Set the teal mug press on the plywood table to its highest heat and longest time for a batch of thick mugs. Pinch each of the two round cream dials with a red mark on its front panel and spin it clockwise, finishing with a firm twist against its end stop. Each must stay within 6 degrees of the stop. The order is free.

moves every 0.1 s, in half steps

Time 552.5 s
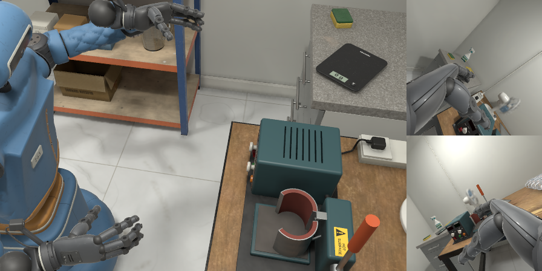C549 R448691352552523582584471455096t517487622i529606624m506607625r482607621e365757327 L484642462577512437437495422096t517513622i529394624m506393625r482393621e435684532

R498498502 L498498502
Rm500498500
Rm500481499r501490501
R498496500m500456486r504458495
Ri500499500m500445464r505437468
Rm500458457r504448448
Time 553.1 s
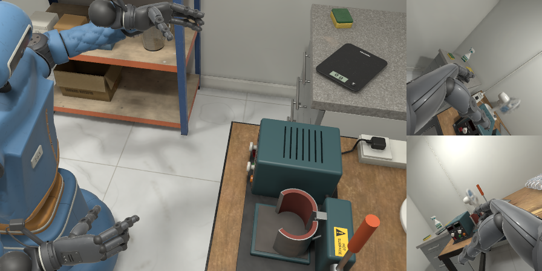C549 R448691352552523582584471455076t517487622i529605624m506554601r487551604e365757327 L484642462577512437437495422096t517513622i529394624m506393625r482393621e435684532

Rm500481469r501476454
Rr500496476
Rm500498494r500500492
Ri500499501m500500495
R504502504498500496500t500506502i499489502
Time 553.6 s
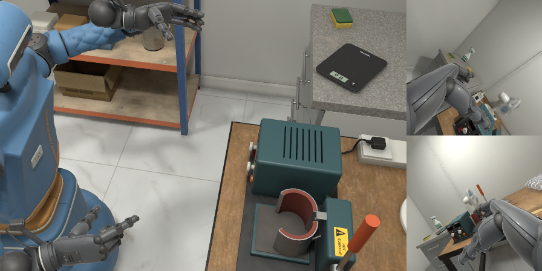C549 R448691352552523582584470455071t517487622i529604624m506544576r487540567e365757327 L484642462577512437437495422096t517513622i529394624m506393625r482393621e435684532

R516510510498500488500t500511502i498484502
R530518514498502480500t500512501i499486500
R540522515496506474500t500512500i499491499
R546524513498510470500t500510500i499491500
R548522511501514466500t500512500i500495500
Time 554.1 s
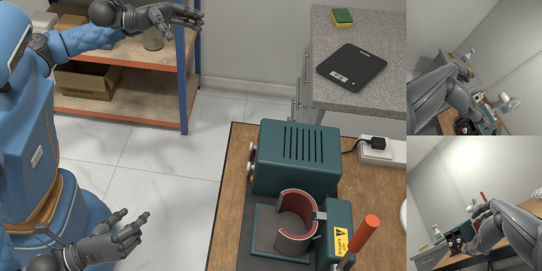C549 R459697356560512579573451452043t517505624i527584625m506544575r487540567e366764340 L484642462577512437437495422096t517513622i529394624m506393625r482393621e435684532

R548520509503516466500t500505500i500495500
R548516507506520470500t500503500i500496500e509518562
R548512507506524472500t500502500
R546510509508526474500
R544506511510528476500t500503500
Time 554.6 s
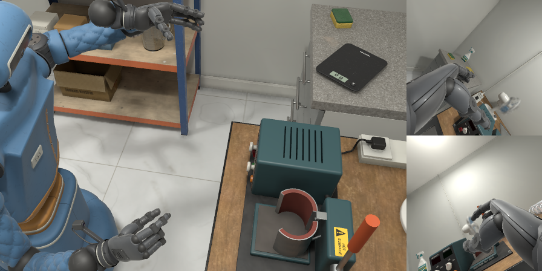C549 R472700357575491566548438437035t517511624i526579625m506544575r487540567e368769358 L484642462577512437437495422096t517513622i529394624m506393625r482393621e435684532

R544504515510530478500t500499500i500499500
R546504523510532484500t500503500i500495500m500500499r500500499
R546502533510534488500t500501500i500501500m500499500r500501500
R547500545508534494500t500503500i500498500
R545500551508534500500t499501500i500503500m500500501
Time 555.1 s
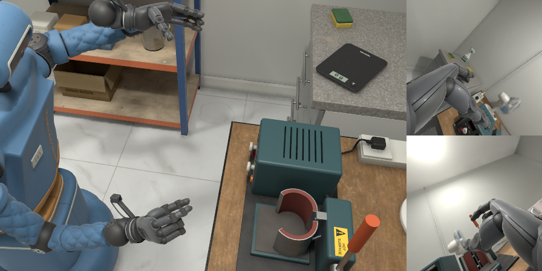C549 R488701366590474536514440421031t517513624i526577625m506543575r487541567e376769378 L484642462577512437437495422096t517513622i529394624m506393625r482393621e435684532

R531498542506524502500t500501500e527484574
Ri500502500e510494512
R500498498500502500500 L496496496
Re501506464
Re501508448
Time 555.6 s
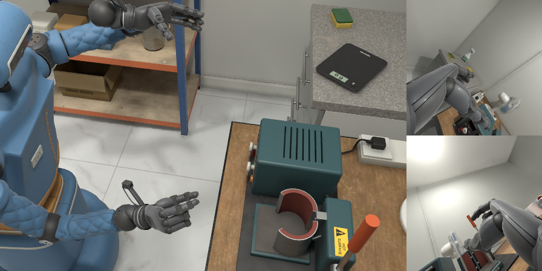C549 R491701369592474528508442419031t517514624i526579625m506544575r487541567e379767384 L484642463577512437437495422096t517513622i529394624m506393625r482393621e435684532

Re501506436
Re503502426
R496496500e505498418
Re509492416
R498496500e511486418
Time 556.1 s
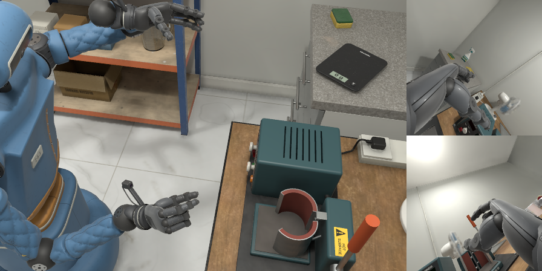C549 R490701369592474528508442419031t517514624i526579625m506544575r487541567e380768364 L484642462577512437437495423096t517513622i529394624m506393625r482393621e435684532

Re513480420
Re515476422
Re519470424
Re521466428
Re521462432
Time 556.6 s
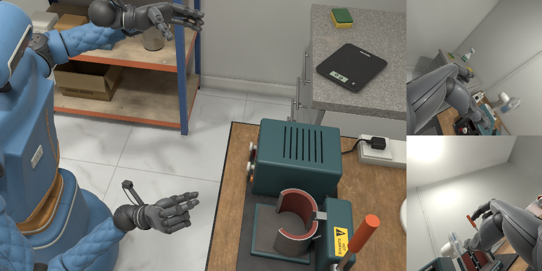C549 R491701369592474528508442419031t517514624i526579625m506544575r487541567e383761342 L484642462577512437437495422096t517513622i529394624m506393625r482393621e435684532

Re523458438
Re525454442
Re525452448
Re525452454
Re525450458
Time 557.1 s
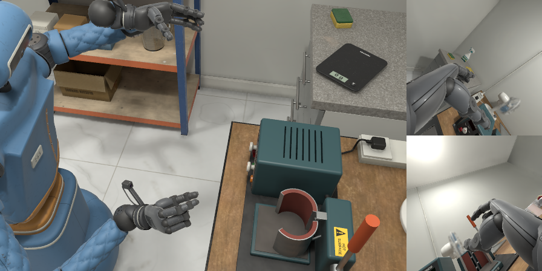C549 R490701369592474528508442419031t517514624i526579625m506544575r487541567e389748326 L484642462577512437437495422096t517513622i529394624m506393625r482393621e435684532

Re527450462
Re528450468
Re526450474
R504496512500504502500e534462493
R525500544502518510500e557502549
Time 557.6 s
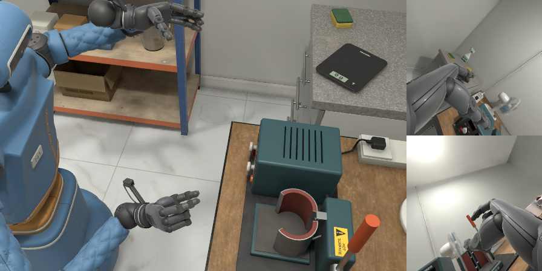C549 R492702371594475525506442419031t517514624i526579625m506544575r487541567e397735319 L484642462577512437437495422096t517513622i529394624m506393625r482393621e435684532

R543504575502530516500e575530601
R547508587502532522500e576530619
R543510583502528526500e566518619
R541512579504524530500e556506615
R541516575504520532500e552492609
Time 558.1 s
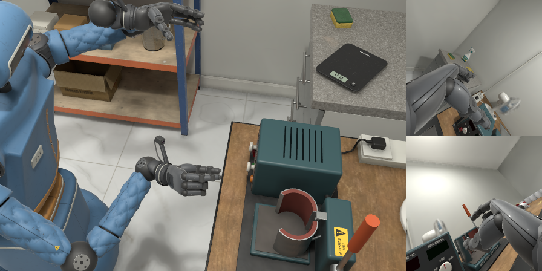C549 R505706393600499498498445416031t517514624i526579625m506544575r487541567e415740349 L484642462577512437437495422096t517513622i529394624m506393625r482393621e435684532

R543520569506518532500e546480601
R543522559508516532500e535476597
R539524547508512530500
R535522535510510524500
R526518522510508518500
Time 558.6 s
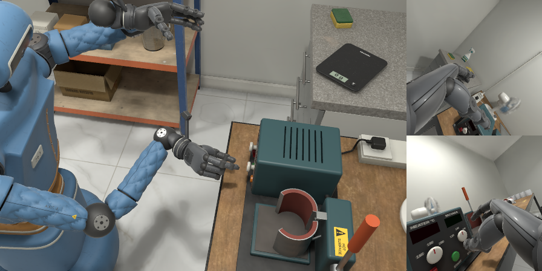C549 R517714406596526486500452412031t517514624i526579625m506544575r487541567e424734374 L484642463577512437437495422096t517513622i529394624m506393625r482393621e435684532

R518512512506504512500
R508504504504500506500
R500498498502500502500
R496496498
hold
hold
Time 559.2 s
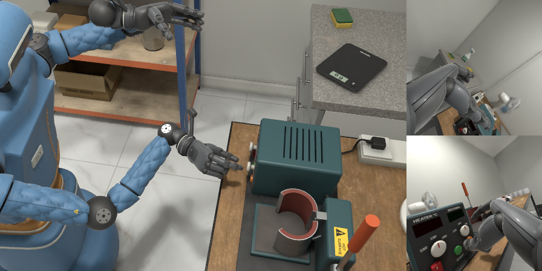C549 R518716407594530486501454411031t517514624i526579625m506544575r487541567e425733378 L484642463577512437437495422096t517513622i529394624m506393625r482393621e435684532

hold
R496496496
R496494496
hold
hold
R500498498i500499500
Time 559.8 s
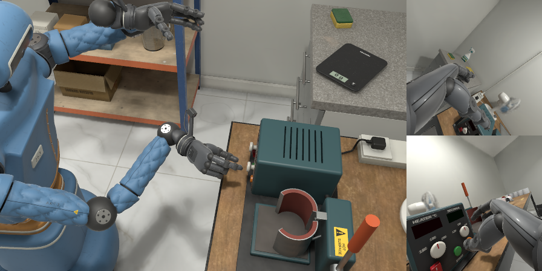C549 R518715407594530486501454411031t517514624i526579625m506544575r487541567e425733378 L484642463577512437437495422096t517513622i529394624m506393625r482393621e435684532

R508500498t500505500i500495500e506488500
R516502496e510482500
R522502494t500505500i500495500e510480502
R522504494t500504500i500494500e510482504
R518500496t500504500i500494500e510482504
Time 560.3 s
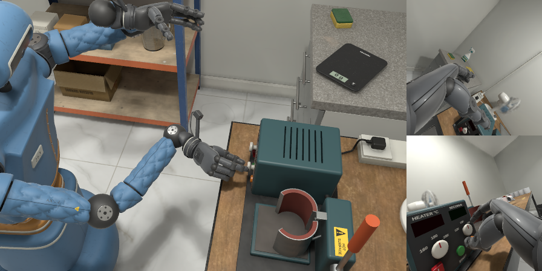C549 R523717406594530485501454411023t517519624i526573625m506544575r487541567e427729378 L484642463577512437437495422096t517513622i529394624m506393625r482393621e435684532

R514500498t500504500i500494500e508482504
R508496498t500504500i500494500e506484502
R502496498t500505500i500499500e504488500
Rt500505500
R500498498502500500500t500505500
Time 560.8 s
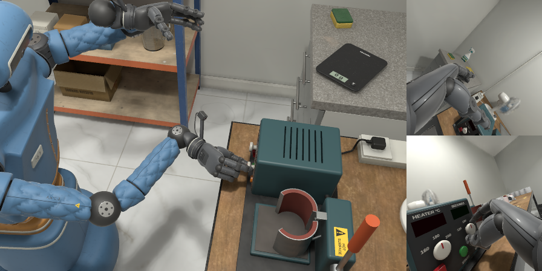C549 R526717406594530486501454411015t517525624i525568625m506544575r487541567e429726378 L484642463577512437437495422096t517513622i529394624m506393625r482393621e435684532

R498498498508500498500t500505500
R496496498516500498500t500502500
R498496498524500496500t500509497i499489497m500500498r500500499e502494504
R498496498530500494500t501515495i498483495m500499497r500500497
R496496498532500494500t501512496i499487496m500500497e502494502
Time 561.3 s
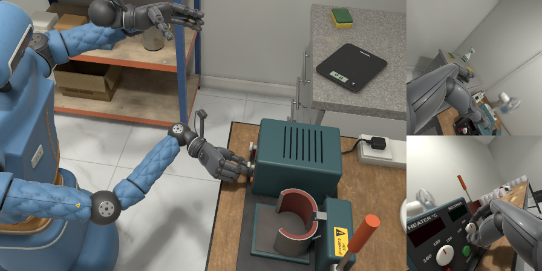C549 R526717406595529491500470404009t515529623i525565625m506544574r487541566e429726378 L484642463577512437437495422096t517513622i529394624m506393625r482393621e435684532

R496498498534500495500t503512497m500500497r500500497
R496498498534500495500t505514496i499486495m500500497r500500497
R494498498534500493500t506518495i499484495m500500497r500500497e500500500
R494498498534500493500t507520494i499482494m500500497r500500497
R494498498534500493500t507523492i498479492m500500497r500500497
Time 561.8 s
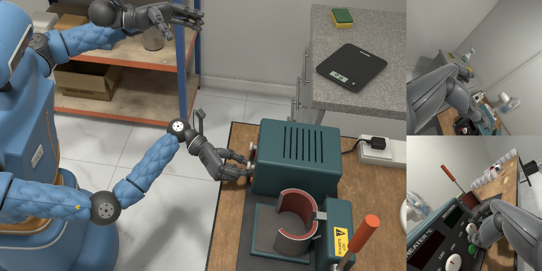C549 R526717406597525500500502400008t514530623i525564624m506544569r487541561e429725378 L484642463577512437437495423096t517513622i529394624m506393625r482393621e435684532

R494498500536500493500t507525491i498477491m500500497e500500498
R494498500536500493500t507526490i498476490m500500497r500501497
R494498498534500493500t508525491m500500497
R494500498534502495500
R494500500534502495500m500501498r500501499e498508502
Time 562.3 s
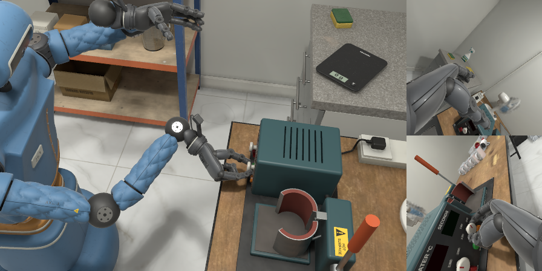C549 R526717406598519508501535406007t514530623i525564624m506544565r487542557e428727378 L484642463577512437437495422096t517513622i529394624m506393625r482393621e435684532

R494500500534500493500
R494500500536500493500
R494500500534500495500
R494498500532500496500e496504494
R494500500530502496500
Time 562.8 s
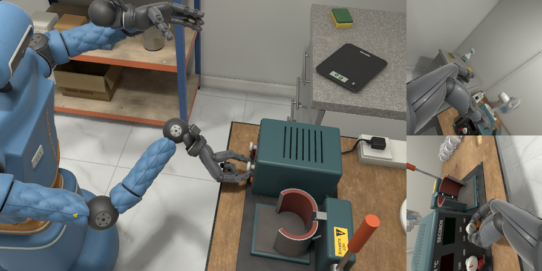C549 R526717406599510513504562422008t514530623i525564624m506545563r486543557e427730377 L484642463577512437437495422096t517513622i529394624m506393625r482393621e435684532

R494498500524502496500
R494498500516500496500t509526491
R494498498508500498500
hold
hold
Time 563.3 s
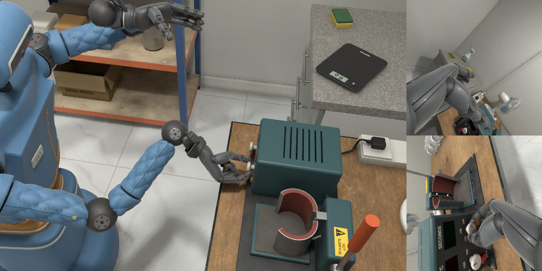C549 R526717407599506514505572431008t515530623i525564624m506545563r486543557e426732377 L484642463577512437437495422096t517513622i529394624m506393625r482393621e435684532

R494498500504502500500t505513496i499487496
R494498500506502500500t500499500i500499500
R490498500504500500500i500501500
R486498502500500500500t500499500i500501500
R478498504492500502500t500498500i500501500
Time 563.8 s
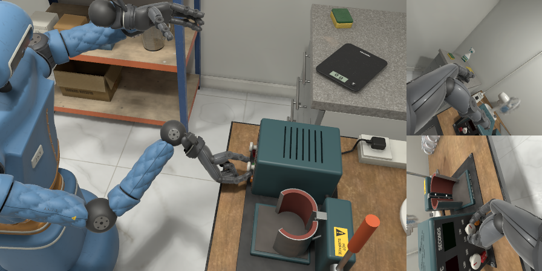C549 R526717406599505513505574433011t514529623i525567625m506545563r486543557e425733377 L484642463577512437437495422096t517513622i529394624m506393625r482393621e435684532

R474496504484500504500t500497500i500501499
R476496504476500504500t501490500i501507499m500499504r500499504
R480496508468500504500t502486500i501513500m500499507r500498506
R484496510466500505500i501510500m500499509r500498507
R488496512466500507500m500500506r500499505
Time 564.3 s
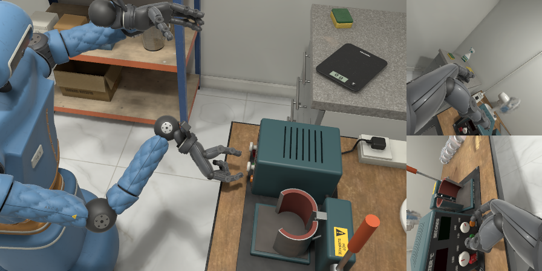C549 R520717409599511512503558419026t516518623i526577625m506543569r487541561e425733377 L484642463577512437437495422096t517513622i529394623m506393625r482393621e435684532

R494496516466500507500i500501500m500500504r500500504e512478508
R498496518466500505500e518470506
R498496518466500505500m500500502e518464504
R498496520466500507500e518462508
R500494520466500507500e516464514
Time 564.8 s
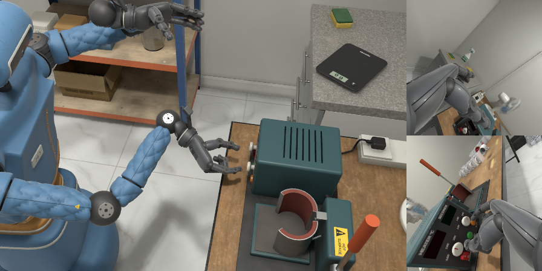C549 R519717414598521505500525403032t516513623i527579625m506543575r487541566e429724378 L484642463577512437437495422096t517513622i529394624m506393625r482393621e435684532

R502496520466500507500e508478524
R502494522466500507500e504484530
R500496522466500507500e502484530
R502494520466500505500e502482528
R502496518468500504500
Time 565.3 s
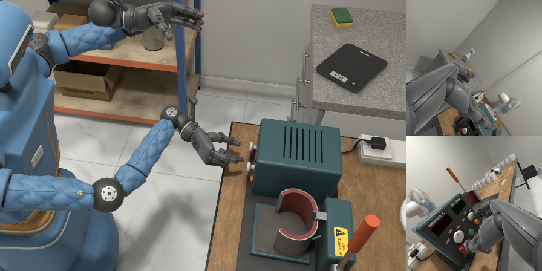C549 R520717419596527498499495400032t516513623i526579625m506543575r487541566e431719385 L484642463577512437437495422096t517513622i529394624m506393625r482393621e435684532

R502496518468500506500
R504496516466500507500
R502496514468498504500
R500496510472498504500
R500496506476500504500
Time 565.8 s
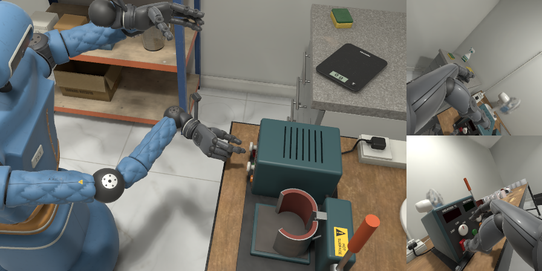C549 R522717424595530488501462408032t516513623i526579625m506543575r487541566e431716391 L484642463577512437437495422096t517513622i529394624m506393625r482393621e435684532

R500496504482500502500
hold
R498496498498500500500
hold
hold
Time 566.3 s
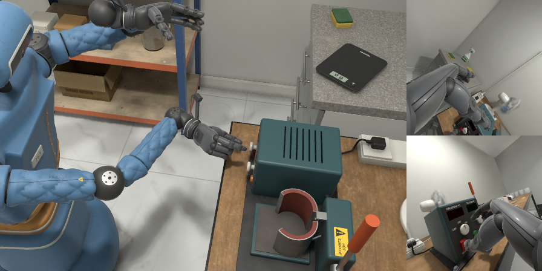C549 R522717425594530486501454411032t516513623i526579625m506543575r487541566e431716392 L484642463577512437437495422096t517513622i529394624m506393625r482393621e435684532

R504498496t501503500i500497500
R514498494502500500500t501505500i500495500
R518498496
R518496496t500504500i499495500
R516496494t500503500i500496500
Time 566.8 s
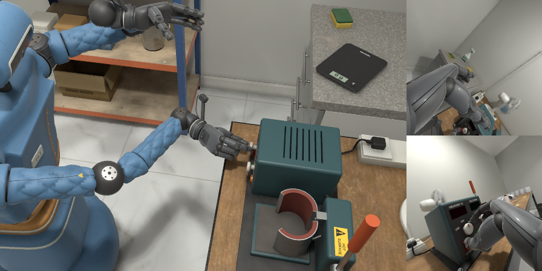C549 R527717424594530486501454411025t517518623i526574625m506543575r487541566e430714395 L484642463577512437437495422096t517513622i529394624m506393625r482393621e435684532

R510496494t500503500i500496500
R506498496t500503500i500496500
Rt500503500i500496500
R498496498502500500500t500503500i500496500
R496496496504500500500t500503500i500501500
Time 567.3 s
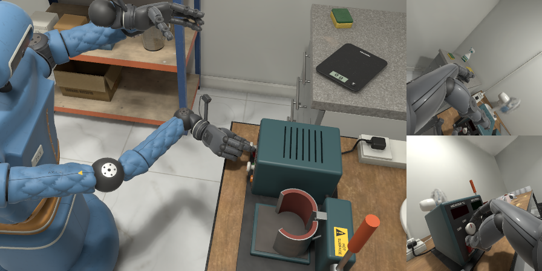C549 R529717424594530486501455411017t517522623i525568625m506543575r487541566e430713397 L484642463577512437437495422096t517513622i529394624m506393625r482393621e435684532

R496496498508500500500t500503500i500501500e500492504
R496498498514500498500t500503500e500490506
R496496496522500496500t500503500
R496498496530500496500t500503500
R498498496534500495500t500503500
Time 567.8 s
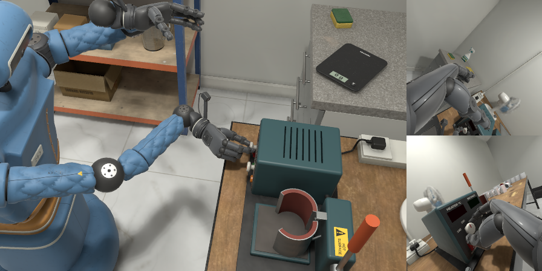C549 R529717424595530492500474403014t517527623i526570625m506543575r487541566e431712396 L484642463577512437437495423096t517513622i529394624m506393625r482393621e435684532

R498498496534500493500t500503500
R496498496534500493500t500503500e504496496
R496498496534500493500t500503500
R496496498534500493500t500499500i500499500e504494494
R496498498534500493500t501508498i499490498m500500499r500500499
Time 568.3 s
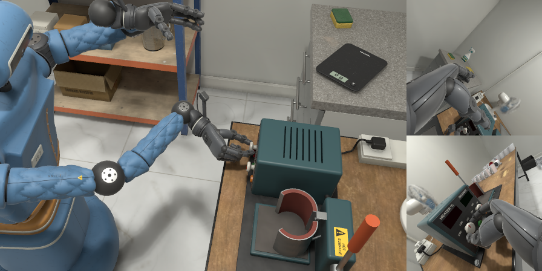C549 R529717424597525501500507400012t517529623i526569625m506543575r487541566e431712393 L484642463577512437437495422096t517513622i529394624m506393625r482393621e435684532

R498496496532500496500t502518494i498481494m500500497r500500497
R498498496534500495500t502523492i498477492
R496498498534500493500m500500497r500500497
R496500498534500493500t506524491i498477491m500500497r500500497
R496500498534500495500t507525491i498477491m500500497
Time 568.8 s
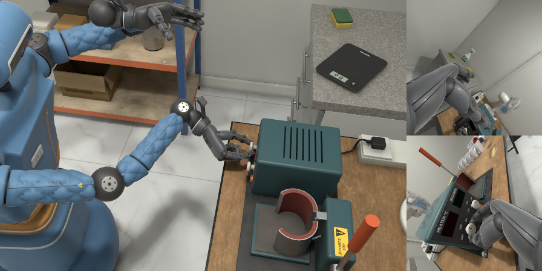C549 R529717424598518508501539408007t512531622i525565624m506544570r487541562e431715390 L484642463577512437437495423096t517513622i529394624m506393625r482393621e435684532

R496500500534500495500t508524491m500500497r500500497
R496502500534502493500t509524491m500500497
R494502500534502493500t510524491i498477491m500500497r500501497
R496500500532500496500
R496500500528500496500m500500497r500501498
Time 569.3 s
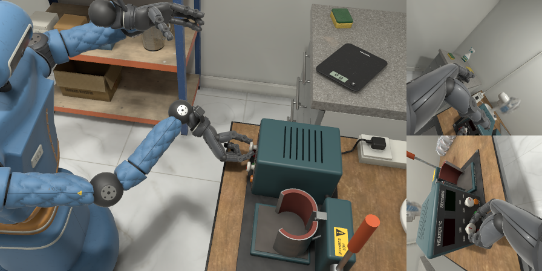C549 R529717424599509512503565424007t513531622i525566624m506544566r487542558e430720389 L484642463577512437437495422096t517513622i529394624m506393625r482393621e435684532

R496500500524500496500
R496500498518500498500
Rt509524491m500501499r500501499
R496498500502500500500
hold
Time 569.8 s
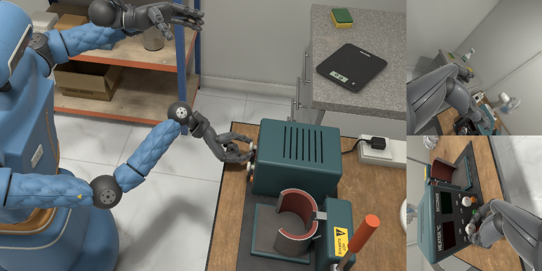C549 R529717424599506513505573431008t514531623i525566624m506544564r486543556e429722388 L484642463577512437437495422096t517513622i529394624m506393625r482393621e435684532

R496498498
Rt507519494i499482494
R496498498504500500500t502507498i499494498
R494498500506500498500t500499500i500501500
R492498500t500499500i500501500
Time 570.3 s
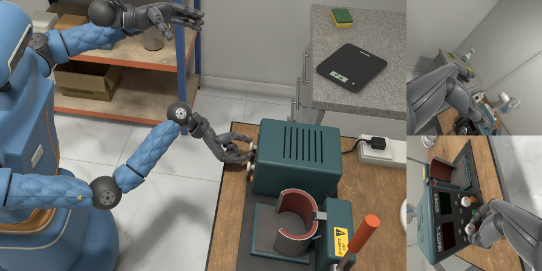C549 R529718424599505514505574433010t514529623i525567625m506545564r486543556e428723388 L484642463577512437437495422096t517513622i529394624m506393625r482393621e435684532

R488498500500502500500t500499500i500501500
R488496500492502502500t500498500i500502500
R490494500484500502500t500493500i500506500m500500502r500499502
R490494500476500502500t502487500i501510500m500499506r500499505e506488502
R488496500470502504500i501508500m500500506r500497506e510480502
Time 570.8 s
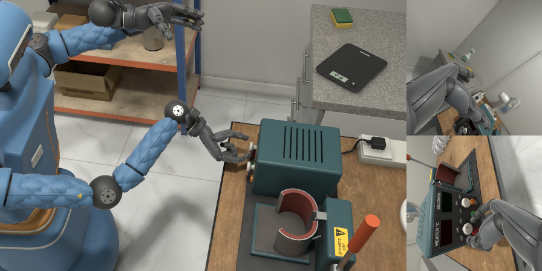C549 R526718425599509512503566425019t514523623i526573625m506544566r487542558e429723389 L484642463577512437437495422096t517513622i529394624m506393625r482393621e435684532

R488496500468504504500t502493500i500504500m500500506r500498506e510478506
R490494500466506503500m500500506r500499505e508476508
R490496500466506501500t501499501r500500504e506478512
R492496500468506500500e502482516
R494496500468504500500e500486518
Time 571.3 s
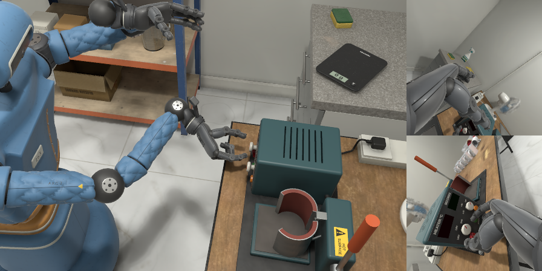C549 R524717425599514503497536407028t517516624i526577625m506544574r487540566e431717390 L484642463577512437437495422096t517513622i529394624m506393625r482393621e435684532

R494498498466504501500
R494498498466504501500
R496496500468504500500
R496496498468504500500
R496498498466502501500
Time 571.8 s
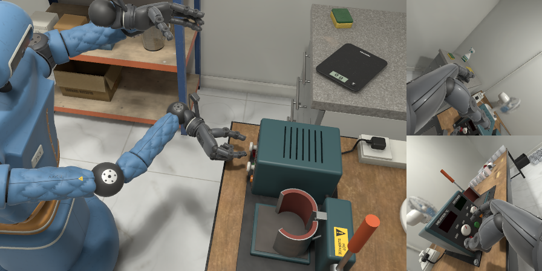C549 R524718425599514494494504400028t517516624i526577625m506544574r487540566e430716394 L484642463577512437437495422096t517513622i529394624m506393625r482393621e435684532

R496498498468502502500
R498496498472502502500
R498496498478500502500
R496496498484500502500e502494502
R496498496
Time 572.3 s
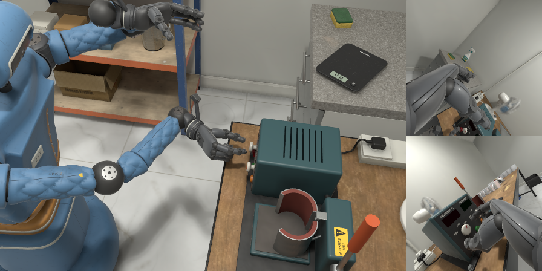C549 R524718425598515491493482402028t517516624i526577625m506544574r487540566e430715395 L484642463577512437437495422096t517513622i529394624m506393625r482393621e435684532

R498496496498500500500
hold
hold
R504496496t500503500i500498500
R512496494t500505500i500496500
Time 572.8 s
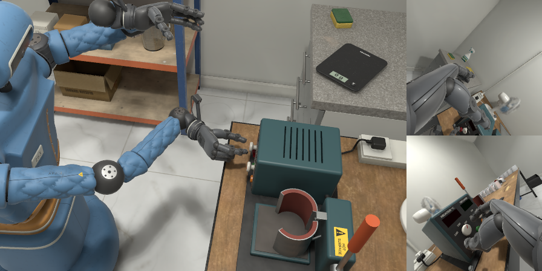C549 R525718424598515490493481402026t517517624i526576625m506544574r487540566e430715396 L484642463577512437437495422096t517513622i529394624m506393625r482393621e435684532

R516496494t500505500i500496500
R516496496t500505500i500496500
R512496496t500504500i500496500
R508496494t500504500i500496500
R504496496t500504500i500496500
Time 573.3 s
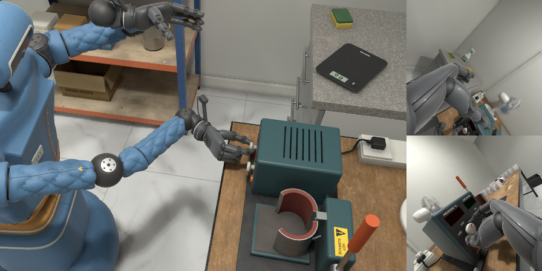C549 R529718424598515490493481402017t517524624i526570625m506544574r487540566e429712400 L484642463577512437437495422096t517513622i529394624m506393625r482393621e435684532

Rt500505500i500496500
R498496498502500498500t500505500i500496500
Rt500505500i500501500
R496498496508500498500t501505499i500496499
R496498496516500498500t502514496i499485496m500500498r500500498
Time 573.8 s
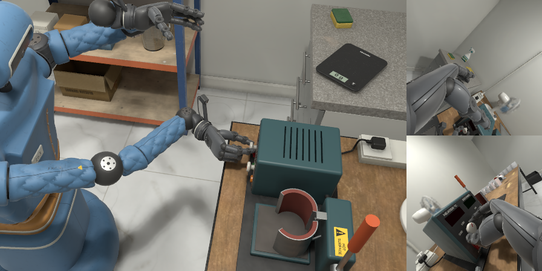C549 R530718424599514491493486401011t517528624i525568625m506544574r487540566e429712401 L484642463577512437437495422096t517513622i529394624m506393625r482393621e435684532

R496496496526500496500t503523491i498475491m500500497r500500497
R496496496532500494500t503525490i498475490
R496498496534500493500t505526491i498474490m500500497r500500497
R494500496536500493500i498475490m500500497r500500497e502494496
R494500496538500493500t508525491m500500497
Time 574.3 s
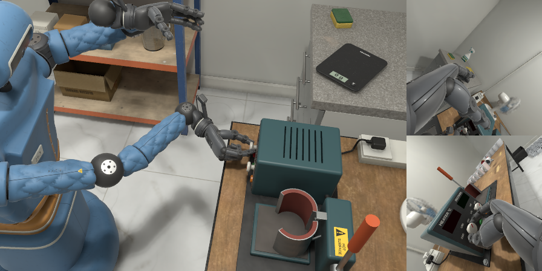C549 R530717424599510496494518402008t513530623i525564624m506544570r487540562e430712399 L484642463577512437437495423096t517513622i529394624m506393625r482393621e435684532

R494500498538500495500m500500497r500500497
R494500498538502495500e504500494
R494500498538502493500t509526491m500500497r500501497
R494500498536500493500
R494500498536500493500m500500497
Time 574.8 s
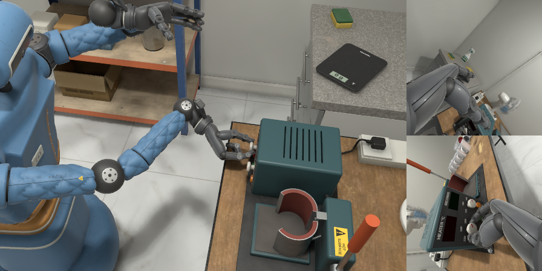C549 R530717424600505499496551414008t514530623i525565624m506544566r487541558e431713395 L484642463577512437437495422096t517513622i529394624m506393625r482393621e435684532

R494500498534502493500m500501498r500501499
R494500500532502496500
R494500500526500498500
R494500500520500498500t513526491r500501499
R494502502512502498500
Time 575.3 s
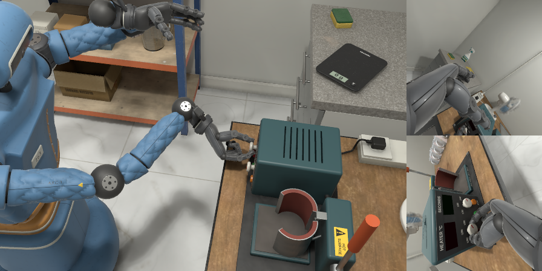C549 R530717424600502499498570428007t510530622i525563624m506545564r486542557e431716393 L484642463577512437437495423096t517513622i529394624m506393625r482393621e435684532

hold
hold
R494502502506500500500t511520494i499482493
R492502502508500500500t504507499i499494498
R488502504t500499500i500501500
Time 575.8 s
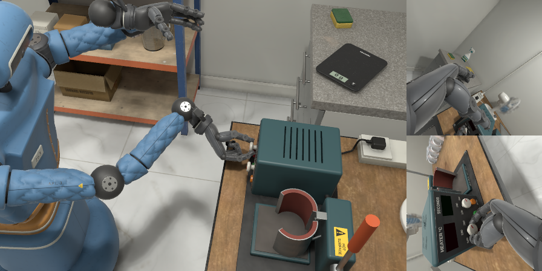C549 R530717424600501499499571430008t509529623i525564624m506545564r486543556e431716393 L484642463577512437437495422096t517513622i529394624m506393625r482393621e435684532

R484502504t501499500i500501500
R472500506500500502500t501498500i500501500
R460494503494500500500t500498500i500501500
R450496495488500500500t501493500i501505500m500500502r500499502
R444498489486500502500t504488500i501512500m500499505r500499505e496522470
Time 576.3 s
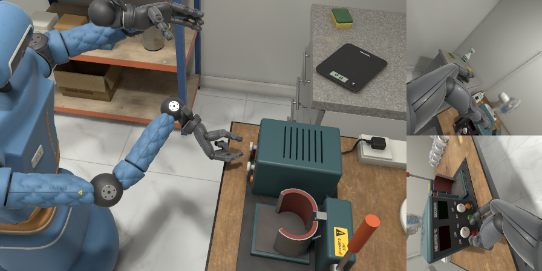C549 R520718424600502499498568426016t510525623i525569625m506545565r487542557e429722389 L484642463577512437437495423096t517513622i529394624m506393625r482393621e435684532

R442498481484502502500t505484501i501516501m500500506r500497506e499518462
R444496475484500502500t505482501i502518501m500500506r500498506e499516460
R456498477488500502500t503484500i501516500m500500506r500499505e497514466
R468498480492502502500t502489500i501509499r500500504e498508478
R484498488494502502500
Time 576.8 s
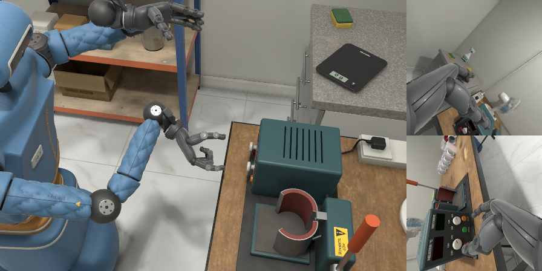C549 R509718419600504499496559419048t516503623i528591625m506544573r487540565e429726380 L484642463577512437437495423096t517513622i529394624m506393625r482393621e435684532

R496496494498500500500m500500501
Rm500500501
hold
hold
hold
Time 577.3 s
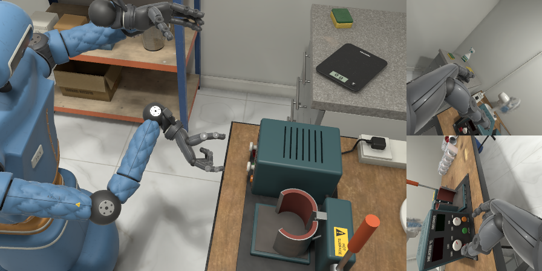C549 R508718419600504499496558419051t516501624i528592625m506544575r487540566e429726379 L484642463577512437437495422096t517513622i529394624m506393625r482393621e435684532

hold
hold
hold
hold
hold
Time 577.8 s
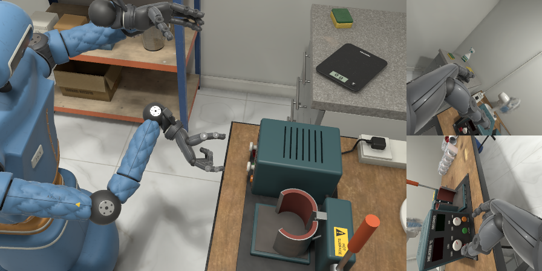C549 R508717419600504499496558419051t516501624i528592625m506544575r487540566e429726379 L484642463577512437437495422096t517513622i529394624m506393625r482393621e435684532

done
